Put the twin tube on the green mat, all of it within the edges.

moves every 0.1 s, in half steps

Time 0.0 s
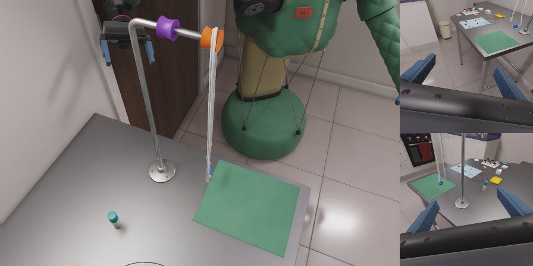C553 R453639409528526407410473465110e526536451 L642648375435532432436526573110e728731469

R501496502 L501498502
R520484485506504500500
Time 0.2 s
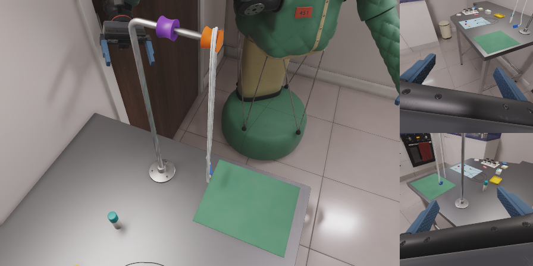C553 R453639409528526408410473466110e526536451 L642648375435532432436525573110e728731469

R547468456516510499500
R570454436523516499500
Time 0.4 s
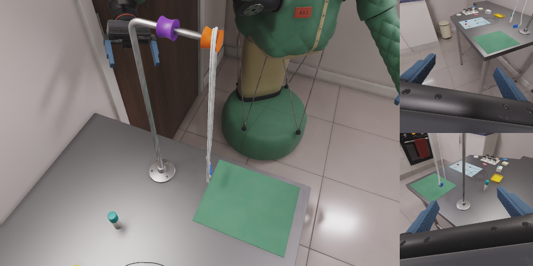C553 R459635403524533409409476467110e537535449 L642648375435532431436526573110e728731469

R575448430523520499500 L505498503
R573448431520520498500
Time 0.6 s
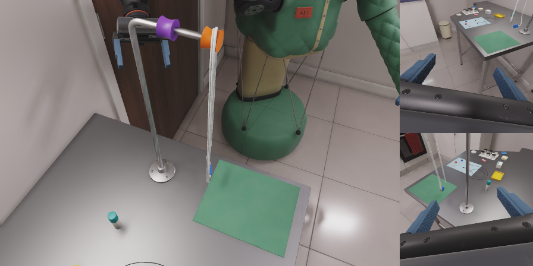C553 R467630395517540410406479473110e556536448 L643648375435532432436525573110e728731469

R567452433517520495500e657524505
R548464451511516496500e604512518
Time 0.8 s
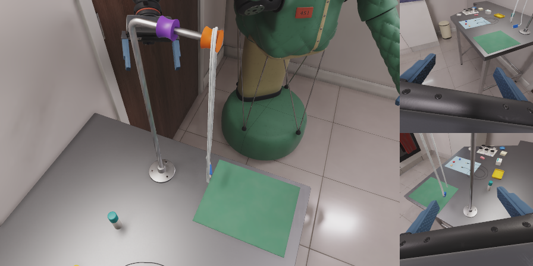C553 R474626388512545412404482478110e572538449 L642648375435532432436525573110e728731468

R524480478506508498500e539490532
Re489472537
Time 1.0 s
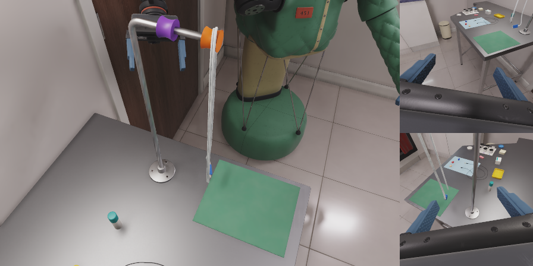C553 R475624386510547412404483480110e577537453 L643648375435532432436525573110e728730468

R495498506e473470540 L497496503
Re470470539
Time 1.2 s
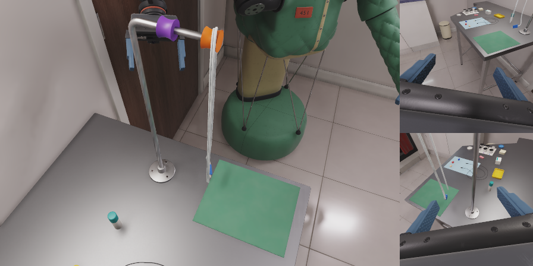C553 R475624387510546412404483480110e574533458 L642648375435532431436526573110e728730468

R501498502e468472539
Re468472539 L503498501
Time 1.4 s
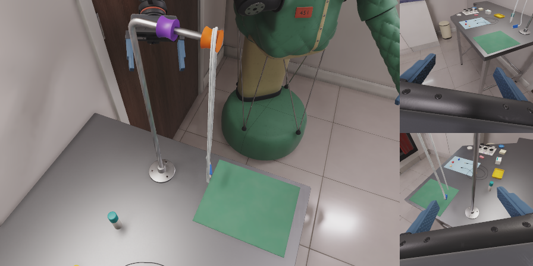C553 R475624386510546412404483479110e570529463 L642648375435532431436525573110e728730468

R504494499500502500475e477480534
R526478477503508497500e544506505
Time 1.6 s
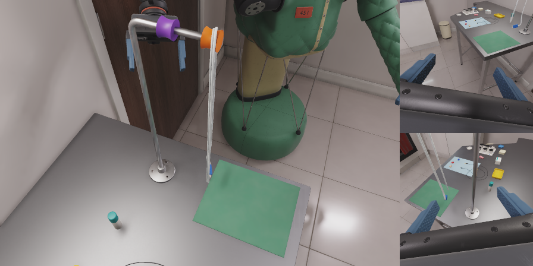C553 R475624385510546412403483481101e567526468 L642648375435532431436526573110e728731469

R553460450506518494500e606530490 L501496502
R573450431506522494500e612524511
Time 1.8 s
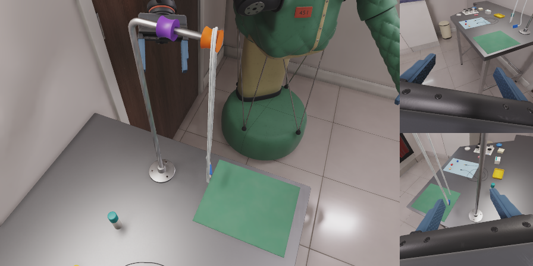C553 R482620379504549413402486487085e577528468 L642648375435532432436525573110e728731469

R571448427504524492500e568498550 L504498501
R555450436500522494500e514476571
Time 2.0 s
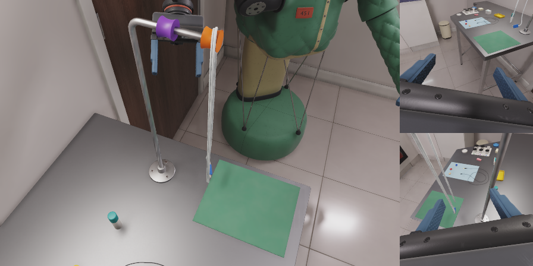C553 R489615371498550413401489496085e585528474 L643648375434532432436525573110e728731468

R544452440498522492500e496476562 L495492506
R540452433496522493500e499486536 L495496504
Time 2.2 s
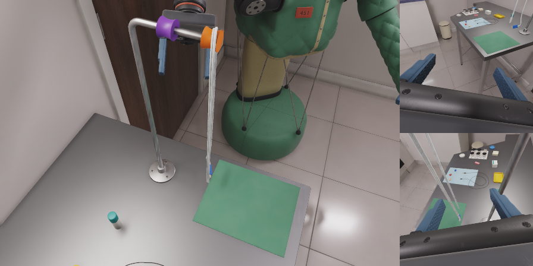C553 R494610364493549413400492504085e584525482 L642648375435532431436526573110e728730468

R541454424496520493500e500496513
R541456416496520493500e497500499
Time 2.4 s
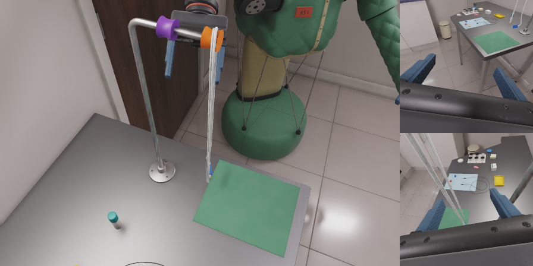C553 R498605356488548413401494511085e584524485 L642648375435532431436525573110e728730468

R535454418494520494500e507508481
R525456427492518494500e515514468
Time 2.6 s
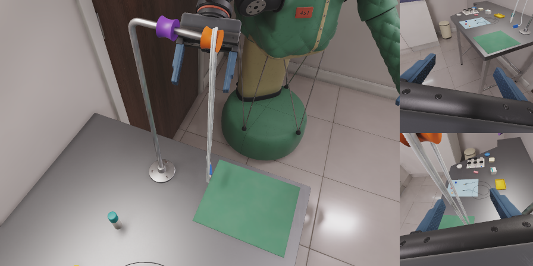C553 R502601346482546413402497518085e585524485 L643648375435532431436525573110e728731468

R517466442494514495500e512516465
R513472454495512497500e494508475 L499496504
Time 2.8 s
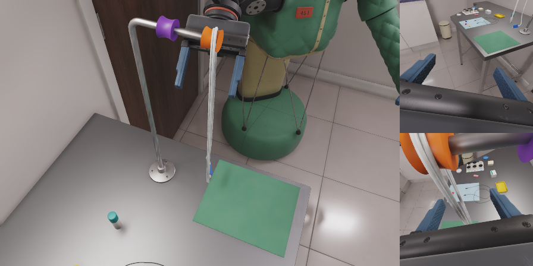C553 R503598341479545414403498523085e586525483 L642648375435532432436525573110e728731468

R512474458495510497500e488504476
R507482475e493504479 L499496503
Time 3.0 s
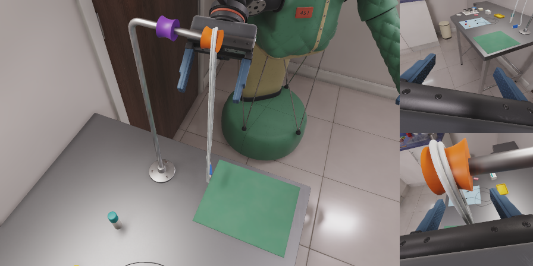C553 R505595336476544414404500526085e584525482 L643648375435532431436525573110e728730468

Re500506479
hold
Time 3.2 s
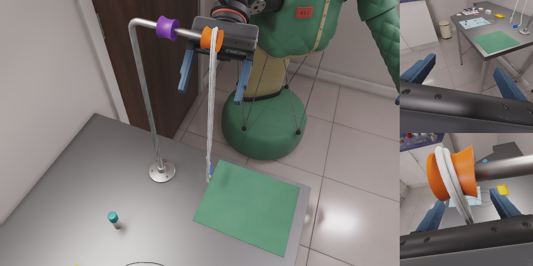C553 R505595336476544413404500527085e584525482 L642648375435532431436525573110e728730468

hold
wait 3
R497496505
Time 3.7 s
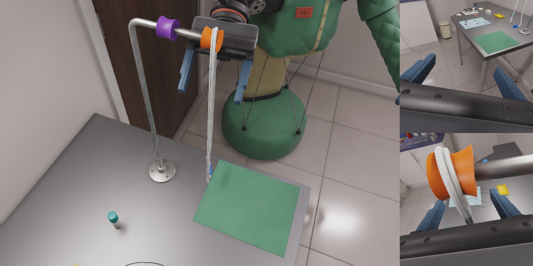C553 R505595336476544413404500526085e584525482 L642648375435532431436525573110e728730468

hold
hold
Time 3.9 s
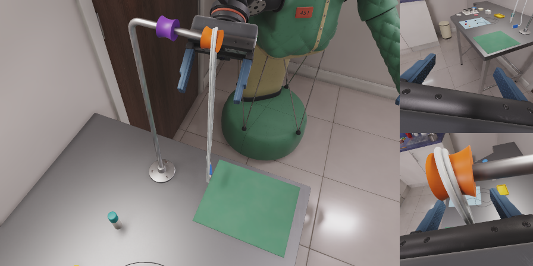C553 R505595336476544413404500526085e584525482 L642648375435532431436525573110e728730468

hold
R499498503500500500460
R499498503500500500460
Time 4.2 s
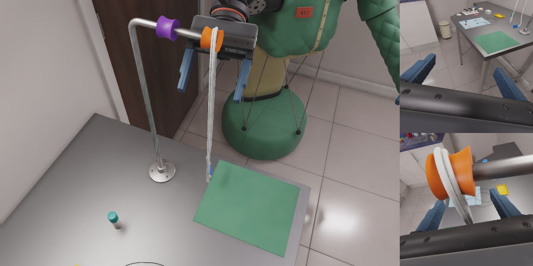C553 R504595336476544413404500526085e584525482 L642648375435532431436525573110e728730468

R499498503500500500460
R499496503500500500460
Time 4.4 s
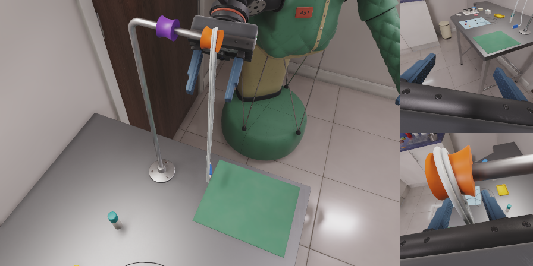C553 R504595336476544413404500526046e584525482 L642648375435532432436525573110e728730468

R499496503500500500460
R499498503498500501460
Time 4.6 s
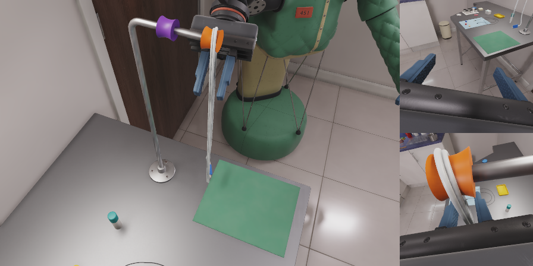C553 R504595336476544414404500526018e584525482 L642648375435532431436525573110e728730468

R499498503
hold
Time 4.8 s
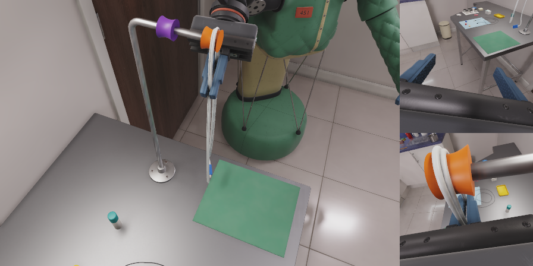C553 R504595336476543413404500526005e585525482 L642648375435532431436525573110e728730468

R501496502
R502486499501496497500e494504489
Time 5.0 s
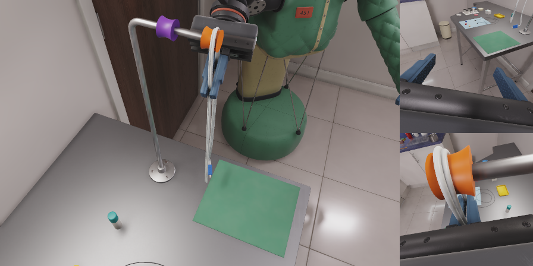C553 R504595336476543413404500526005e585525482 L642648375435532431436525573110e728730468

R507472496501492497500e502506485
R518470492501488497500e512512479
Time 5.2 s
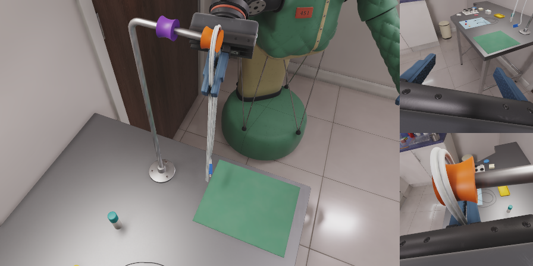C553 R505593336479544413403500524005e585525482 L642648375435532431436525573110e728731468

R530474488501484497500e513510481
R538480486501484497500e500506485
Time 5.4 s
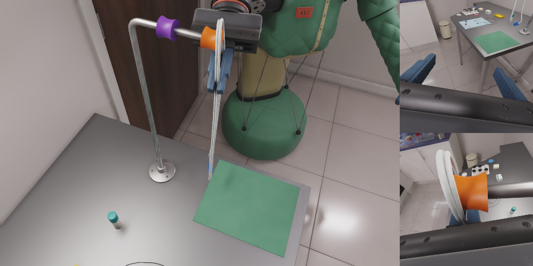C553 R508590334484545412402501519005e587526482 L642648375435532431436525573110e728731468

R539478485501484497500e493500490
R545472484501484497500e495500491
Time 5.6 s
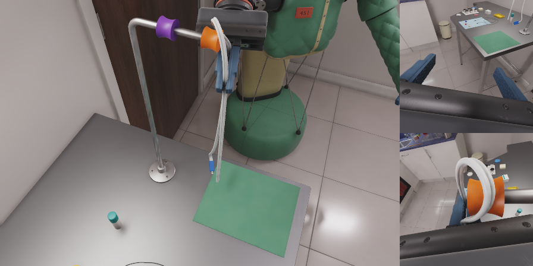C553 R511589333489544411401504514005e585525483 L642648375435532432436525573110e728731468

R550468478507484502500e502504487
R561456473510482505500
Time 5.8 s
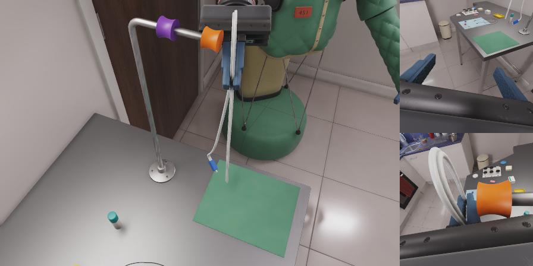C553 R514586333493542409401506510005e584524484 L641647375435532432436526573110e727730468

R563454468513482507500
R500502500497500499500 L502500499
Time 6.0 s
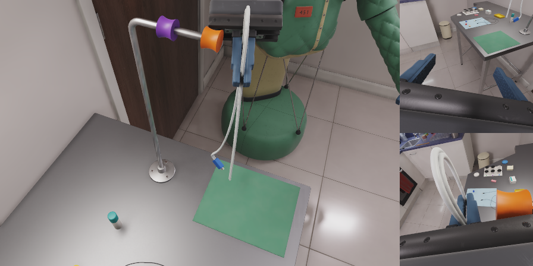C553 R518584332494545411400503509005e586525484 L643648375435532431436525573110e728731469

R487500506 L490496503
hold
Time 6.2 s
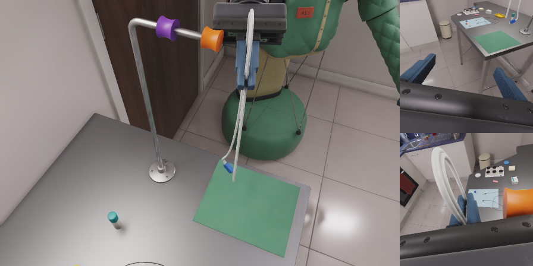C553 R518585331494542410401505509005e585524485 L643648375435532431436525573110e728730468

R488496508 L494492506
R491498505 L495496504
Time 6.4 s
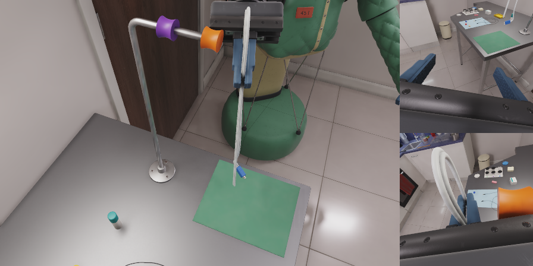C553 R517585332493542410401505509005e585524485 L643648375435532431436525573110e728730468

L496498501
L498498501
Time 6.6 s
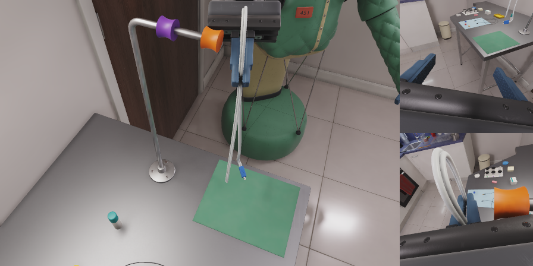C553 R517585332494542409401505509005e584524485 L642648375435532432436525573110e728730468

hold
R498498501
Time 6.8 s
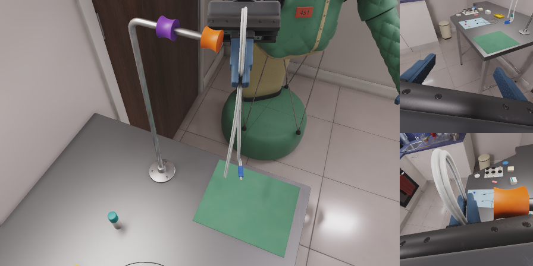C553 R517585332494542409401505509005e585524485 L642648375435532432436525573110e728730468

hold
hold
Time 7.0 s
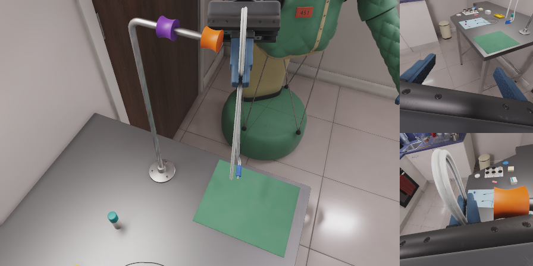C553 R517585332494542409401506509005e585524485 L642648375435532431436525573110e728730468

hold
hold
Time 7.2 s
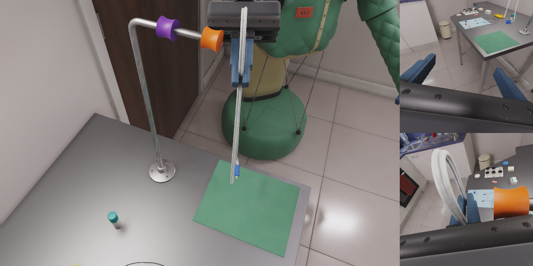C553 R517585332494542409401506509005e585524485 L642648375435532431436525573110e728730468

hold
hold
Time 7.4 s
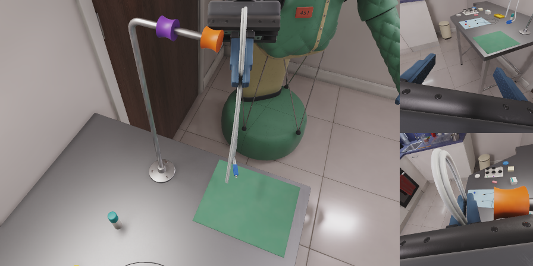C553 R517585332494542409401506509005e585524485 L642648375435532431436525573110e728730468

hold
hold
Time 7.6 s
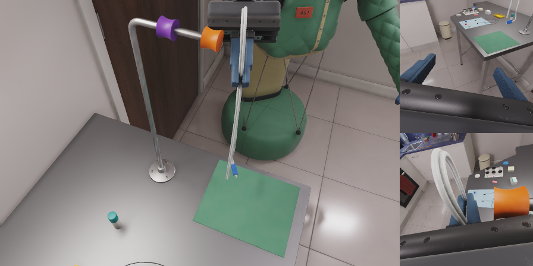C553 R517585332494542409401506509005e585524485 L642648375435532431436525573110e728730468

hold
hold
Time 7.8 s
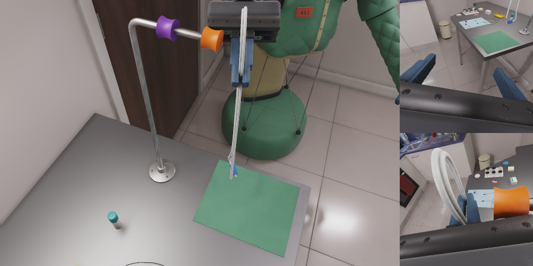C553 R517585332494542409401506509005e585524485 L642648375435532431436525573110e728730468

hold
hold
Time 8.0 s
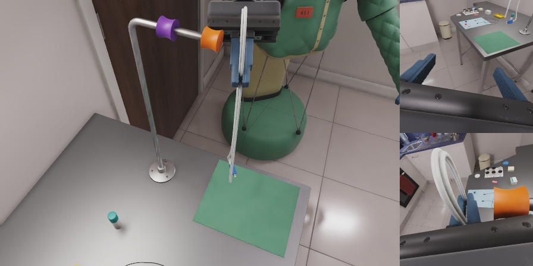C553 R517585332494542409401506509005e585524485 L642648375435532431436525573110e728730468

hold
hold
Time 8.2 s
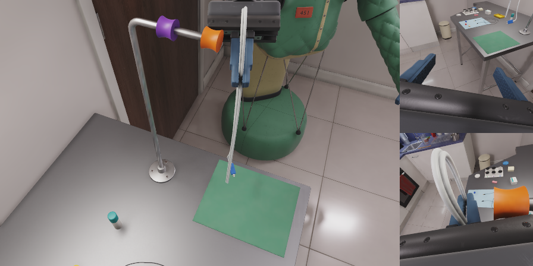C553 R517585332494542409401506509005e585524485 L642648375435532431436525573110e728730468

hold
hold
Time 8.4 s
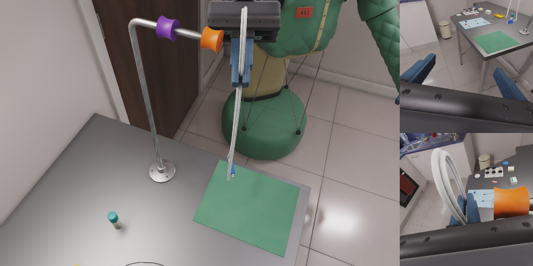C553 R517585332494542409401506509005e585524485 L642648375435532431436525573110e728730468

hold
hold
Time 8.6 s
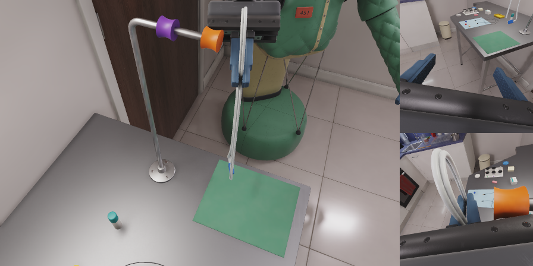C553 R517585332494542409401506509005e585524485 L642648375435532431436525573110e728730468

hold
hold
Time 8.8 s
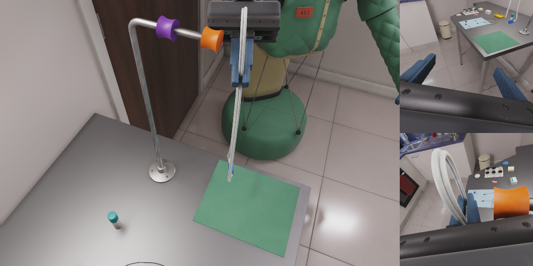C553 R517585332494542409401506509005e585524485 L642648375435532431436525573110e728730468

hold
hold
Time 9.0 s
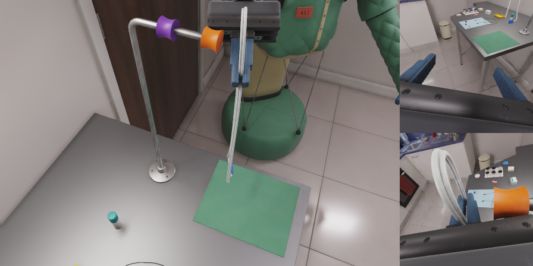C553 R517585332494542409401506509005e585524485 L642648375435532431436525573110e728730468

hold
hold
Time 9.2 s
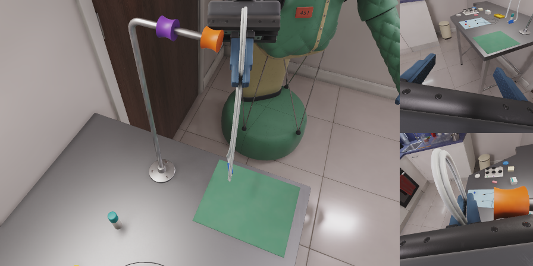C553 R517585332494542409401506509005e585524485 L642648375435532431436525573110e728730468

hold
hold
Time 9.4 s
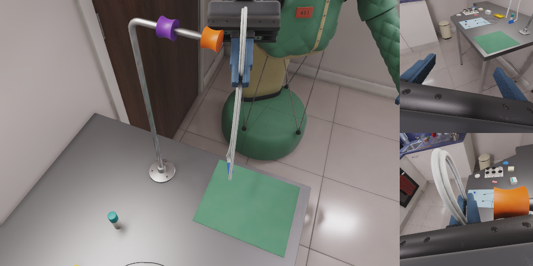C553 R517585332494542409401506509005e585524485 L642648375435532431436525573110e728730468

hold
hold
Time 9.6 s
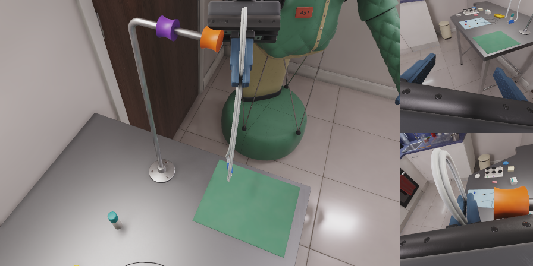C553 R517585332494542409401506509005e585524485 L642648375435532431436525573110e728730468

hold
hold
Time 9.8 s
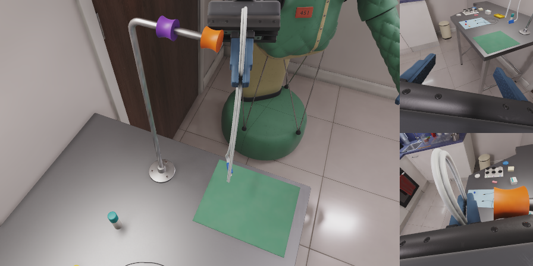C553 R517585332494542409401506509005e585524485 L642648375435532431436525573110e728730468

R521496506504500501500e511506496
R545494509507500502500e508500512
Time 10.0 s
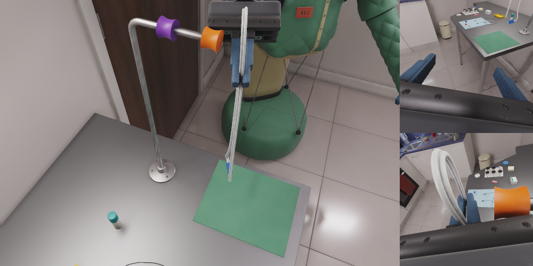C553 R518585332494543410401506509005e585524486 L642648375435532431436525573110e728730468

R568496495505498503500e505498509
R577502478503496501500e501502489
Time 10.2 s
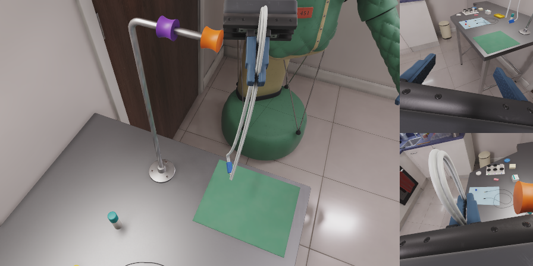C553 R525584332494544411401504509005e586523489 L642648375435532431436525573110e728730468

R579524450502488499500e504516453
R572542429502480499500e515532420
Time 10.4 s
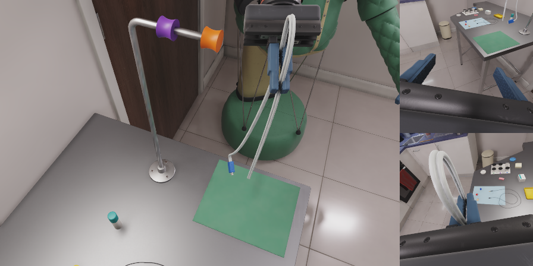C553 R533586328497545411400504506005e586524487 L642648375435532431436525573110e728730468

R561550422502480499500
R556548430503484501500
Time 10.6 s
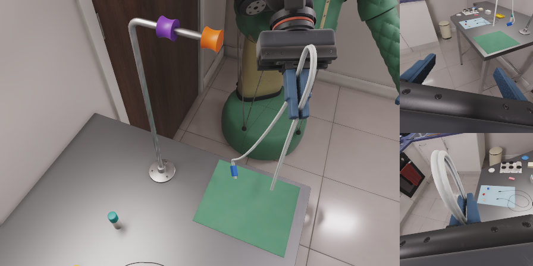C553 R540592319503546412400504498005e588528478 L642648375435532432436525573110e728730468

R548542445503486501500
R542538460503486501500e512534431
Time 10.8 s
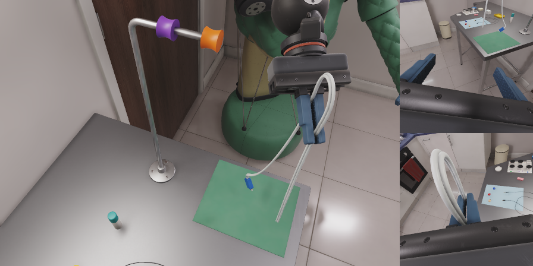C553 R545597312507548412400503493005e588530472 L642648375435532432436525573110e728730468

R535540466503486501500e513534435
R532546469503486503500
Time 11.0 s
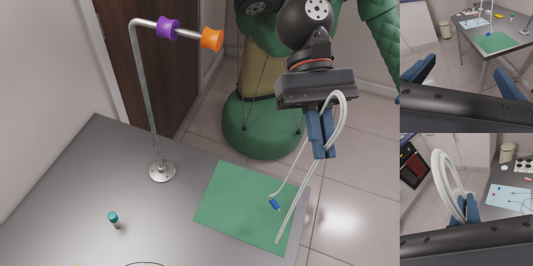C553 R550602308512549413401503488005e590533467 L642648375435532431436525573110e728730468

R523548474503486503500e510536440
R517552482503486503500
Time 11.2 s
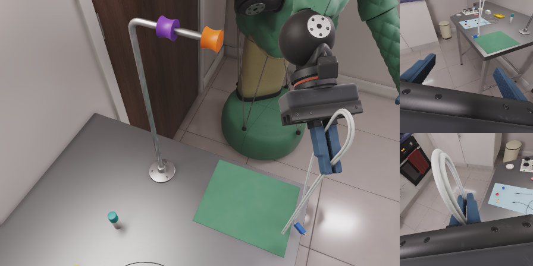C553 R552607305515550415401502483005e590536463 L642648375435532431436525573110e728730468

R510552493504488501500
R501550504504488501500e505530455
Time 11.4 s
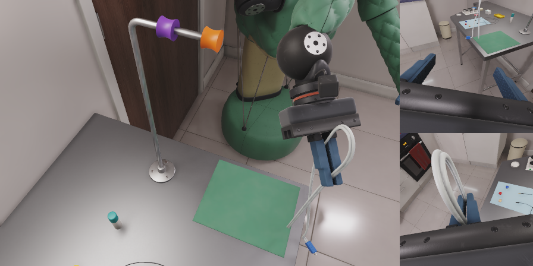C553 R554613304519551416402501479005e590537459 L642648375435532432436525573110e728730468

R491552518507490502500
R484550530509490503500
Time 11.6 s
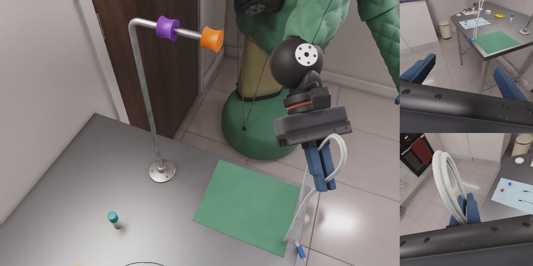C553 R553618305522553418403501475005e591540457 L642648375435532431436525573110e728730468

R474546544511492503500e495512478
R464544558511492503500e501510483
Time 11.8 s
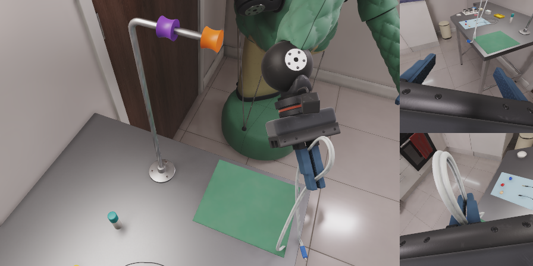C553 R551624309524557421404501472005e591540456 L642648375435532432436525573110e728730468

R455542571511490503500e500508487
R449538577511490503500e501506489
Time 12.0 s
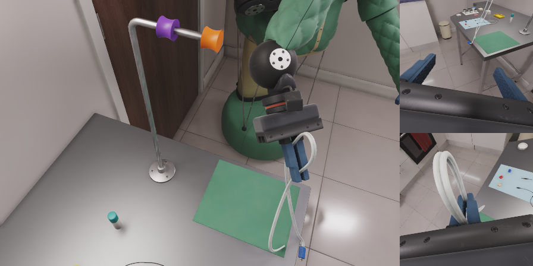C553 R547628316526560424405501469005e591539457 L642648375435532431436525573110e728730468

R447538579509492503500e493502492
R446538582510492505500e482496495
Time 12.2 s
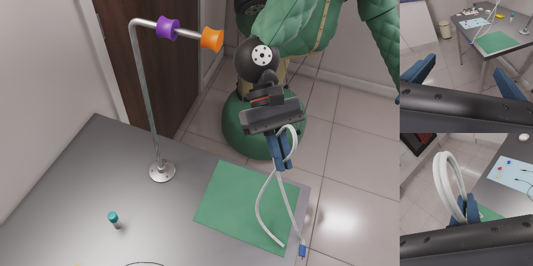C553 R541633324527563427406501466005e590539457 L642648375435532431436525573110e728730468

R447538579512490505500e473494494
R451538576512490505500e474496489
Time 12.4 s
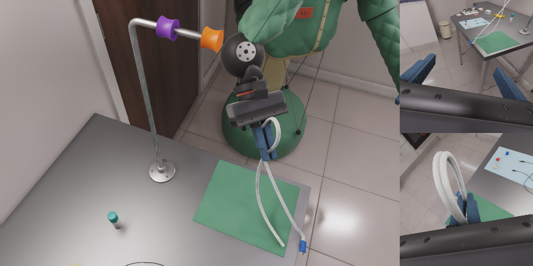C553 R536637333528566430407501463005e587537459 L642648375435532432436525573110e728730468

R458544566512492505500e476502483
R463548556509492503500e478508476
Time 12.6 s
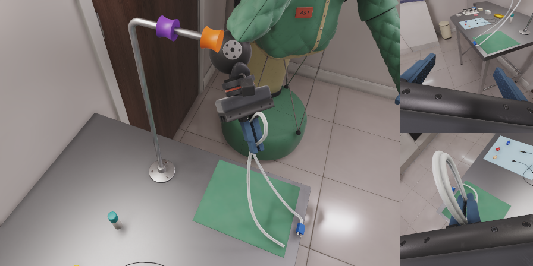C553 R531641340529569434408501460005e585536458 L642648375435532431436525573110e728730468

R472554544509492503500e481514466
R478562536510492505500e485520459
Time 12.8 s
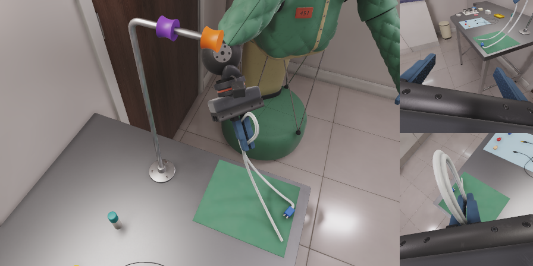C553 R528647345531571437409501458005e582536457 L642648375435532432436525573110e728730468

R486570523510492505500e488526449
R496574514510492505500e493534444
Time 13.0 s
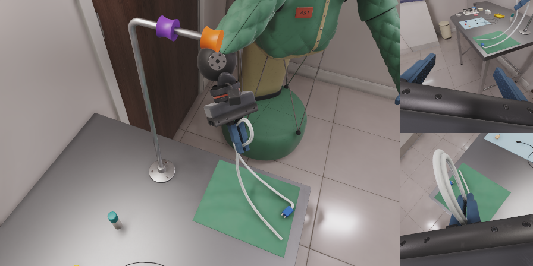C553 R527655347531574441411501455005e581538453 L642648375435532432436525573110e728730468

R506578498510492505500e499542437
R513576488510492505500e505550436
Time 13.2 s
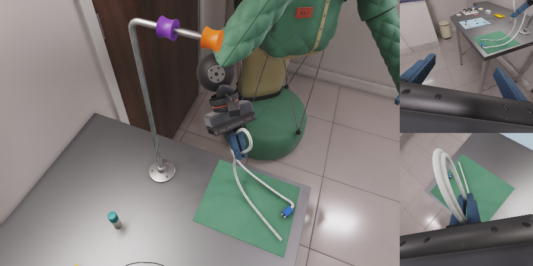C553 R527663347531577444412501452005e580541448 L642648375435532431436525573110e728730468

R521574474510492505500e511554434
R528570462508492506500e540574427
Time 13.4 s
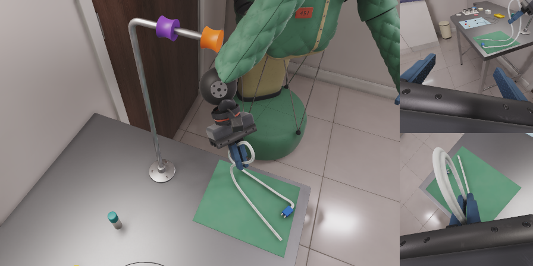C553 R529671344531580448414501450005e581546442 L642648375435532431436525573110e728730468

R537568451508494506500e562594424
R542568447508494506500
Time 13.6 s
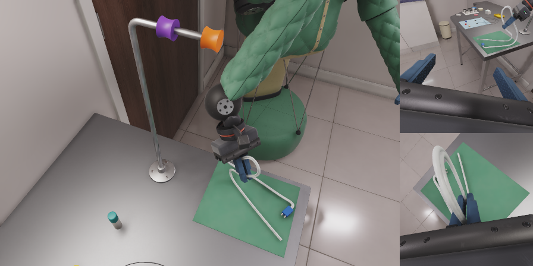C553 R532679339531582452415501448005e587554435 L642648375435532431436525573110e728730468

R540566448508494506500
R530558457506494505500
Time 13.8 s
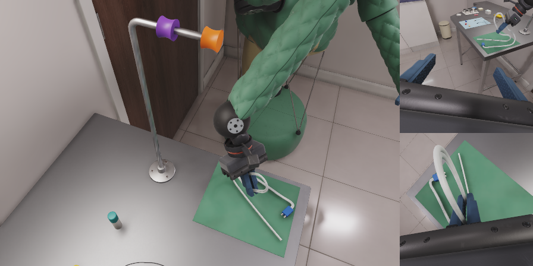C553 R537686333530584455416501446005e590561430 L642648375435532432436525573110e728730468

R524546469503496503500
R515532481501498502500
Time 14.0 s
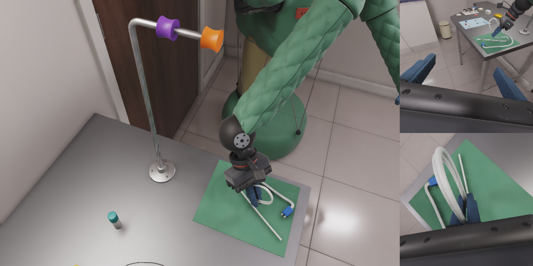C553 R540692329530585457417501444005e592566426 L642648375435532431436525573110e728730468

R508514491501498502500
hold
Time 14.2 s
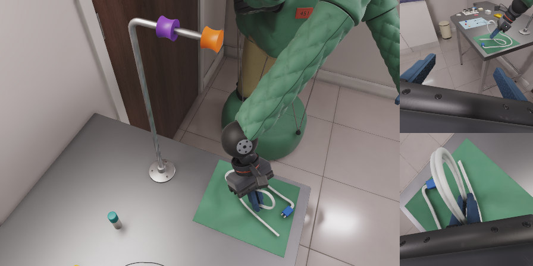C553 R541694328530586458417501444005e592568425 L642648375435532431436525573110e728730468

R501496502500500500500
hold
hold
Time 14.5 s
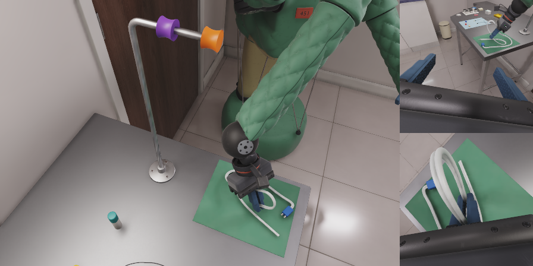C553 R541694328530586458417501444005e592568425 L642648375435532431436525573110e728730468

R498498501
hold
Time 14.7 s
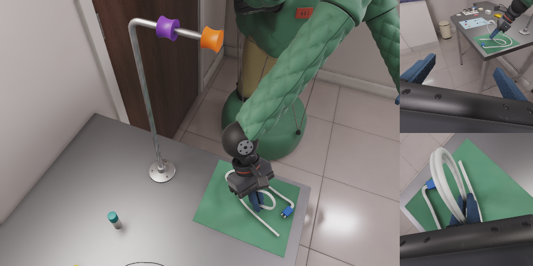C553 R541694328530586458417501444005e592568425 L642648375435532431436525573110e728730468

R498496501
hold
hold
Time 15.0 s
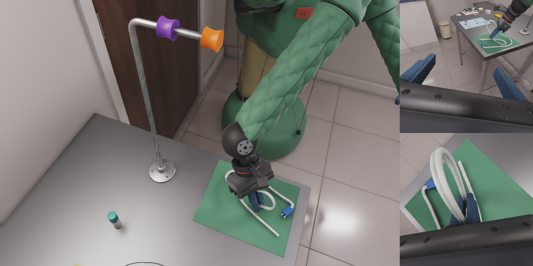C553 R541694328530586458417501444005e592568425 L642648375435532431436525573110e728730468

hold
R487502493e485516480
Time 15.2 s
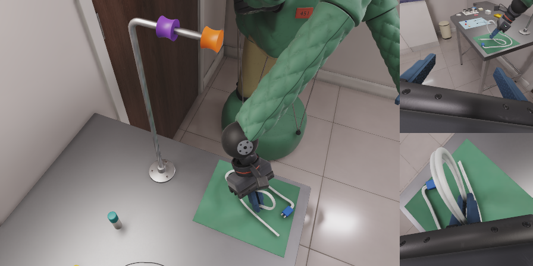C553 R540694328530586458417501444005e592568425 L642648375435532432436525573110e728730468

R479506486500500500537e476520472
R482506489
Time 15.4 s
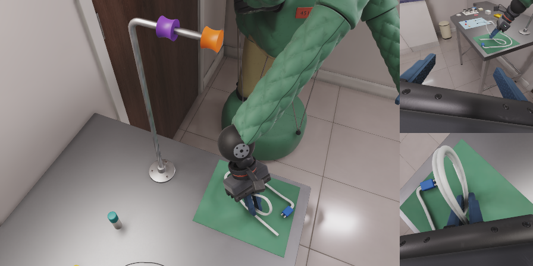C553 R538695326530586458417501444021e590569423 L642648375435532431436525573110e728730468

hold
hold
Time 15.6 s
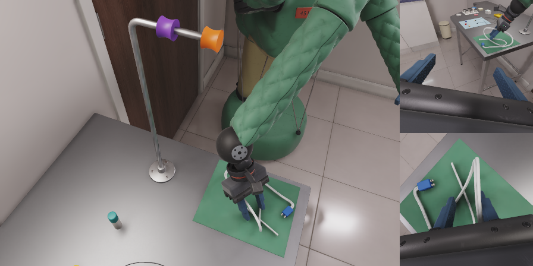C553 R538696326530586458417501444042e589569422 L642648375435532431436525573110e728730468

R499490504
R492470513
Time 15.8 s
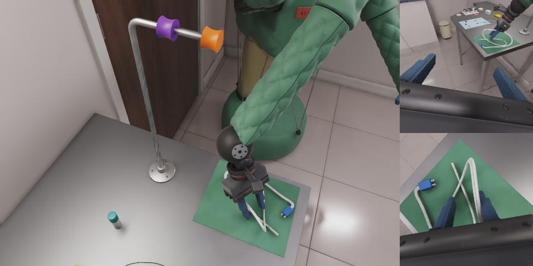C553 R537695326530586458417501444042e589569422 L642648375435532431436525573110e728730468

R485446526
R484430535495502497500e498466528
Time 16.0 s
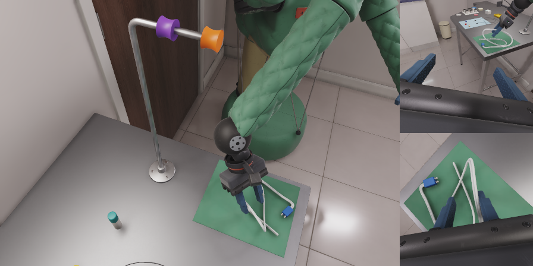C553 R536689329530586458417501444042e590566425 L642648375435532432436525573110e728730468

R491428538492504496500e498460534
R497426543487510493500e501456544
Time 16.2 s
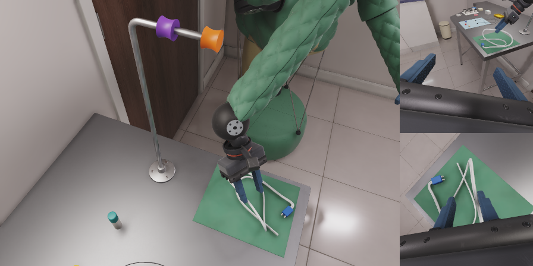C553 R535681333530583454416500445042e589560430 L642648375435532431436525573110e728730468

R506422546482512489500e506450553
R512418551479516486500e507446561
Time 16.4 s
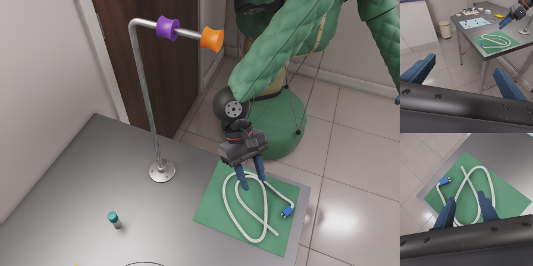C553 R536673338531578446413500450042e590554436 L642648375435532432436525573110e728730468

R515416554477516486500e510448566
R515416554475516487500e513452569
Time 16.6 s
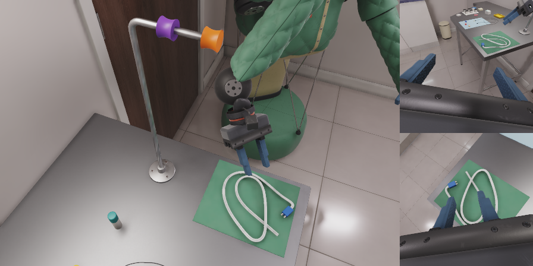C553 R537665343531572438410500455042e591547445 L642648375435532432436525573110e728730468

R514422550477516486500e497450570
R508452533486510490500e486466542
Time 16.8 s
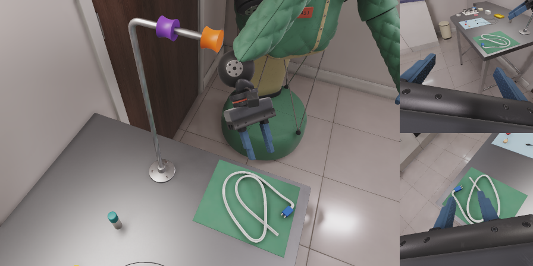C553 R539657348531565430408501461042e591541454 L642648375435532431436525573110e728730468

R502482512e488490508
Re496506489
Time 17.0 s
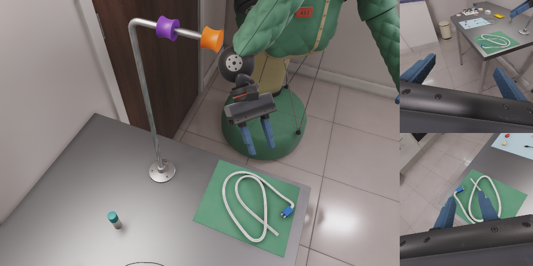C553 R539656349531564430408502461042e590539456 L642648375435532431436525573110e728730468

R499500498
hold
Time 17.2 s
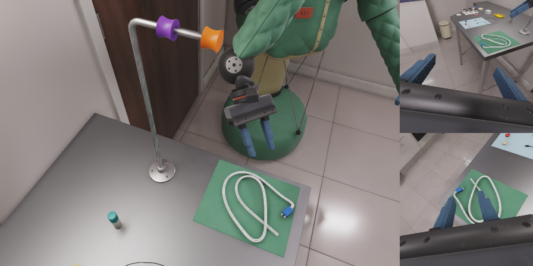C553 R539657348531564430408502461042e590539456 L642648375435532432436525573110e728730468

hold
hold
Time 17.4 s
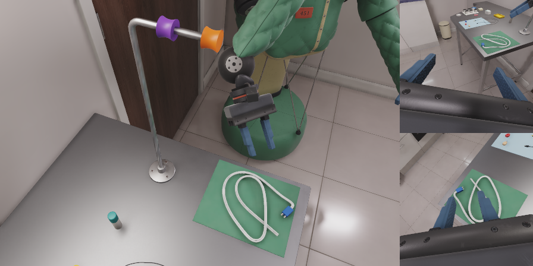C553 R539656349531564430408502461042e590539457 L642648375435532432436525573110e728730468

hold
hold
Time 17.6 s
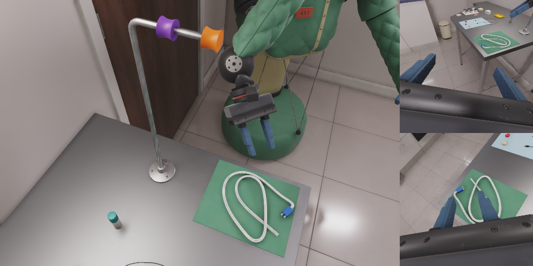C553 R539656349531564430408502461042e590539456 L642648375435532431436525573110e728730468

hold
hold
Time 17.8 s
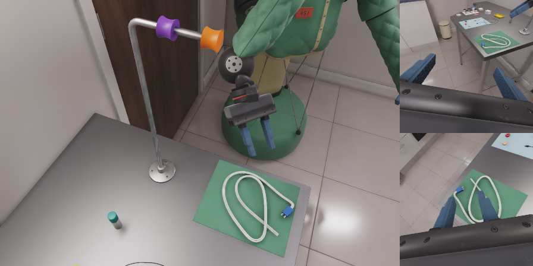C553 R539656349531564430408502461042e590539456 L642648375435532432436525573110e728730468

hold
hold
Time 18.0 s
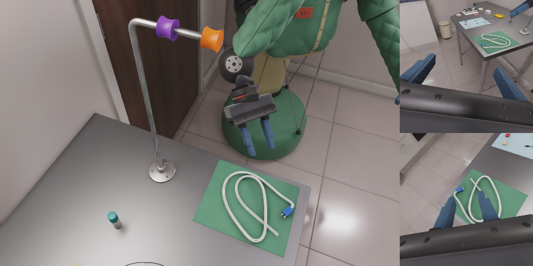C553 R539656349531564430408502461042e590539456 L642648375435532432436525573110e728730468

hold
hold
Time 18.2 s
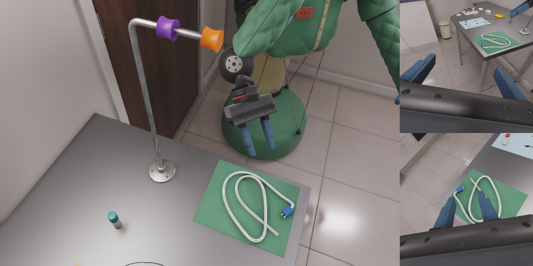C553 R539656349531564430408502461042e590539456 L642648375435532432436525573110e728730468

done
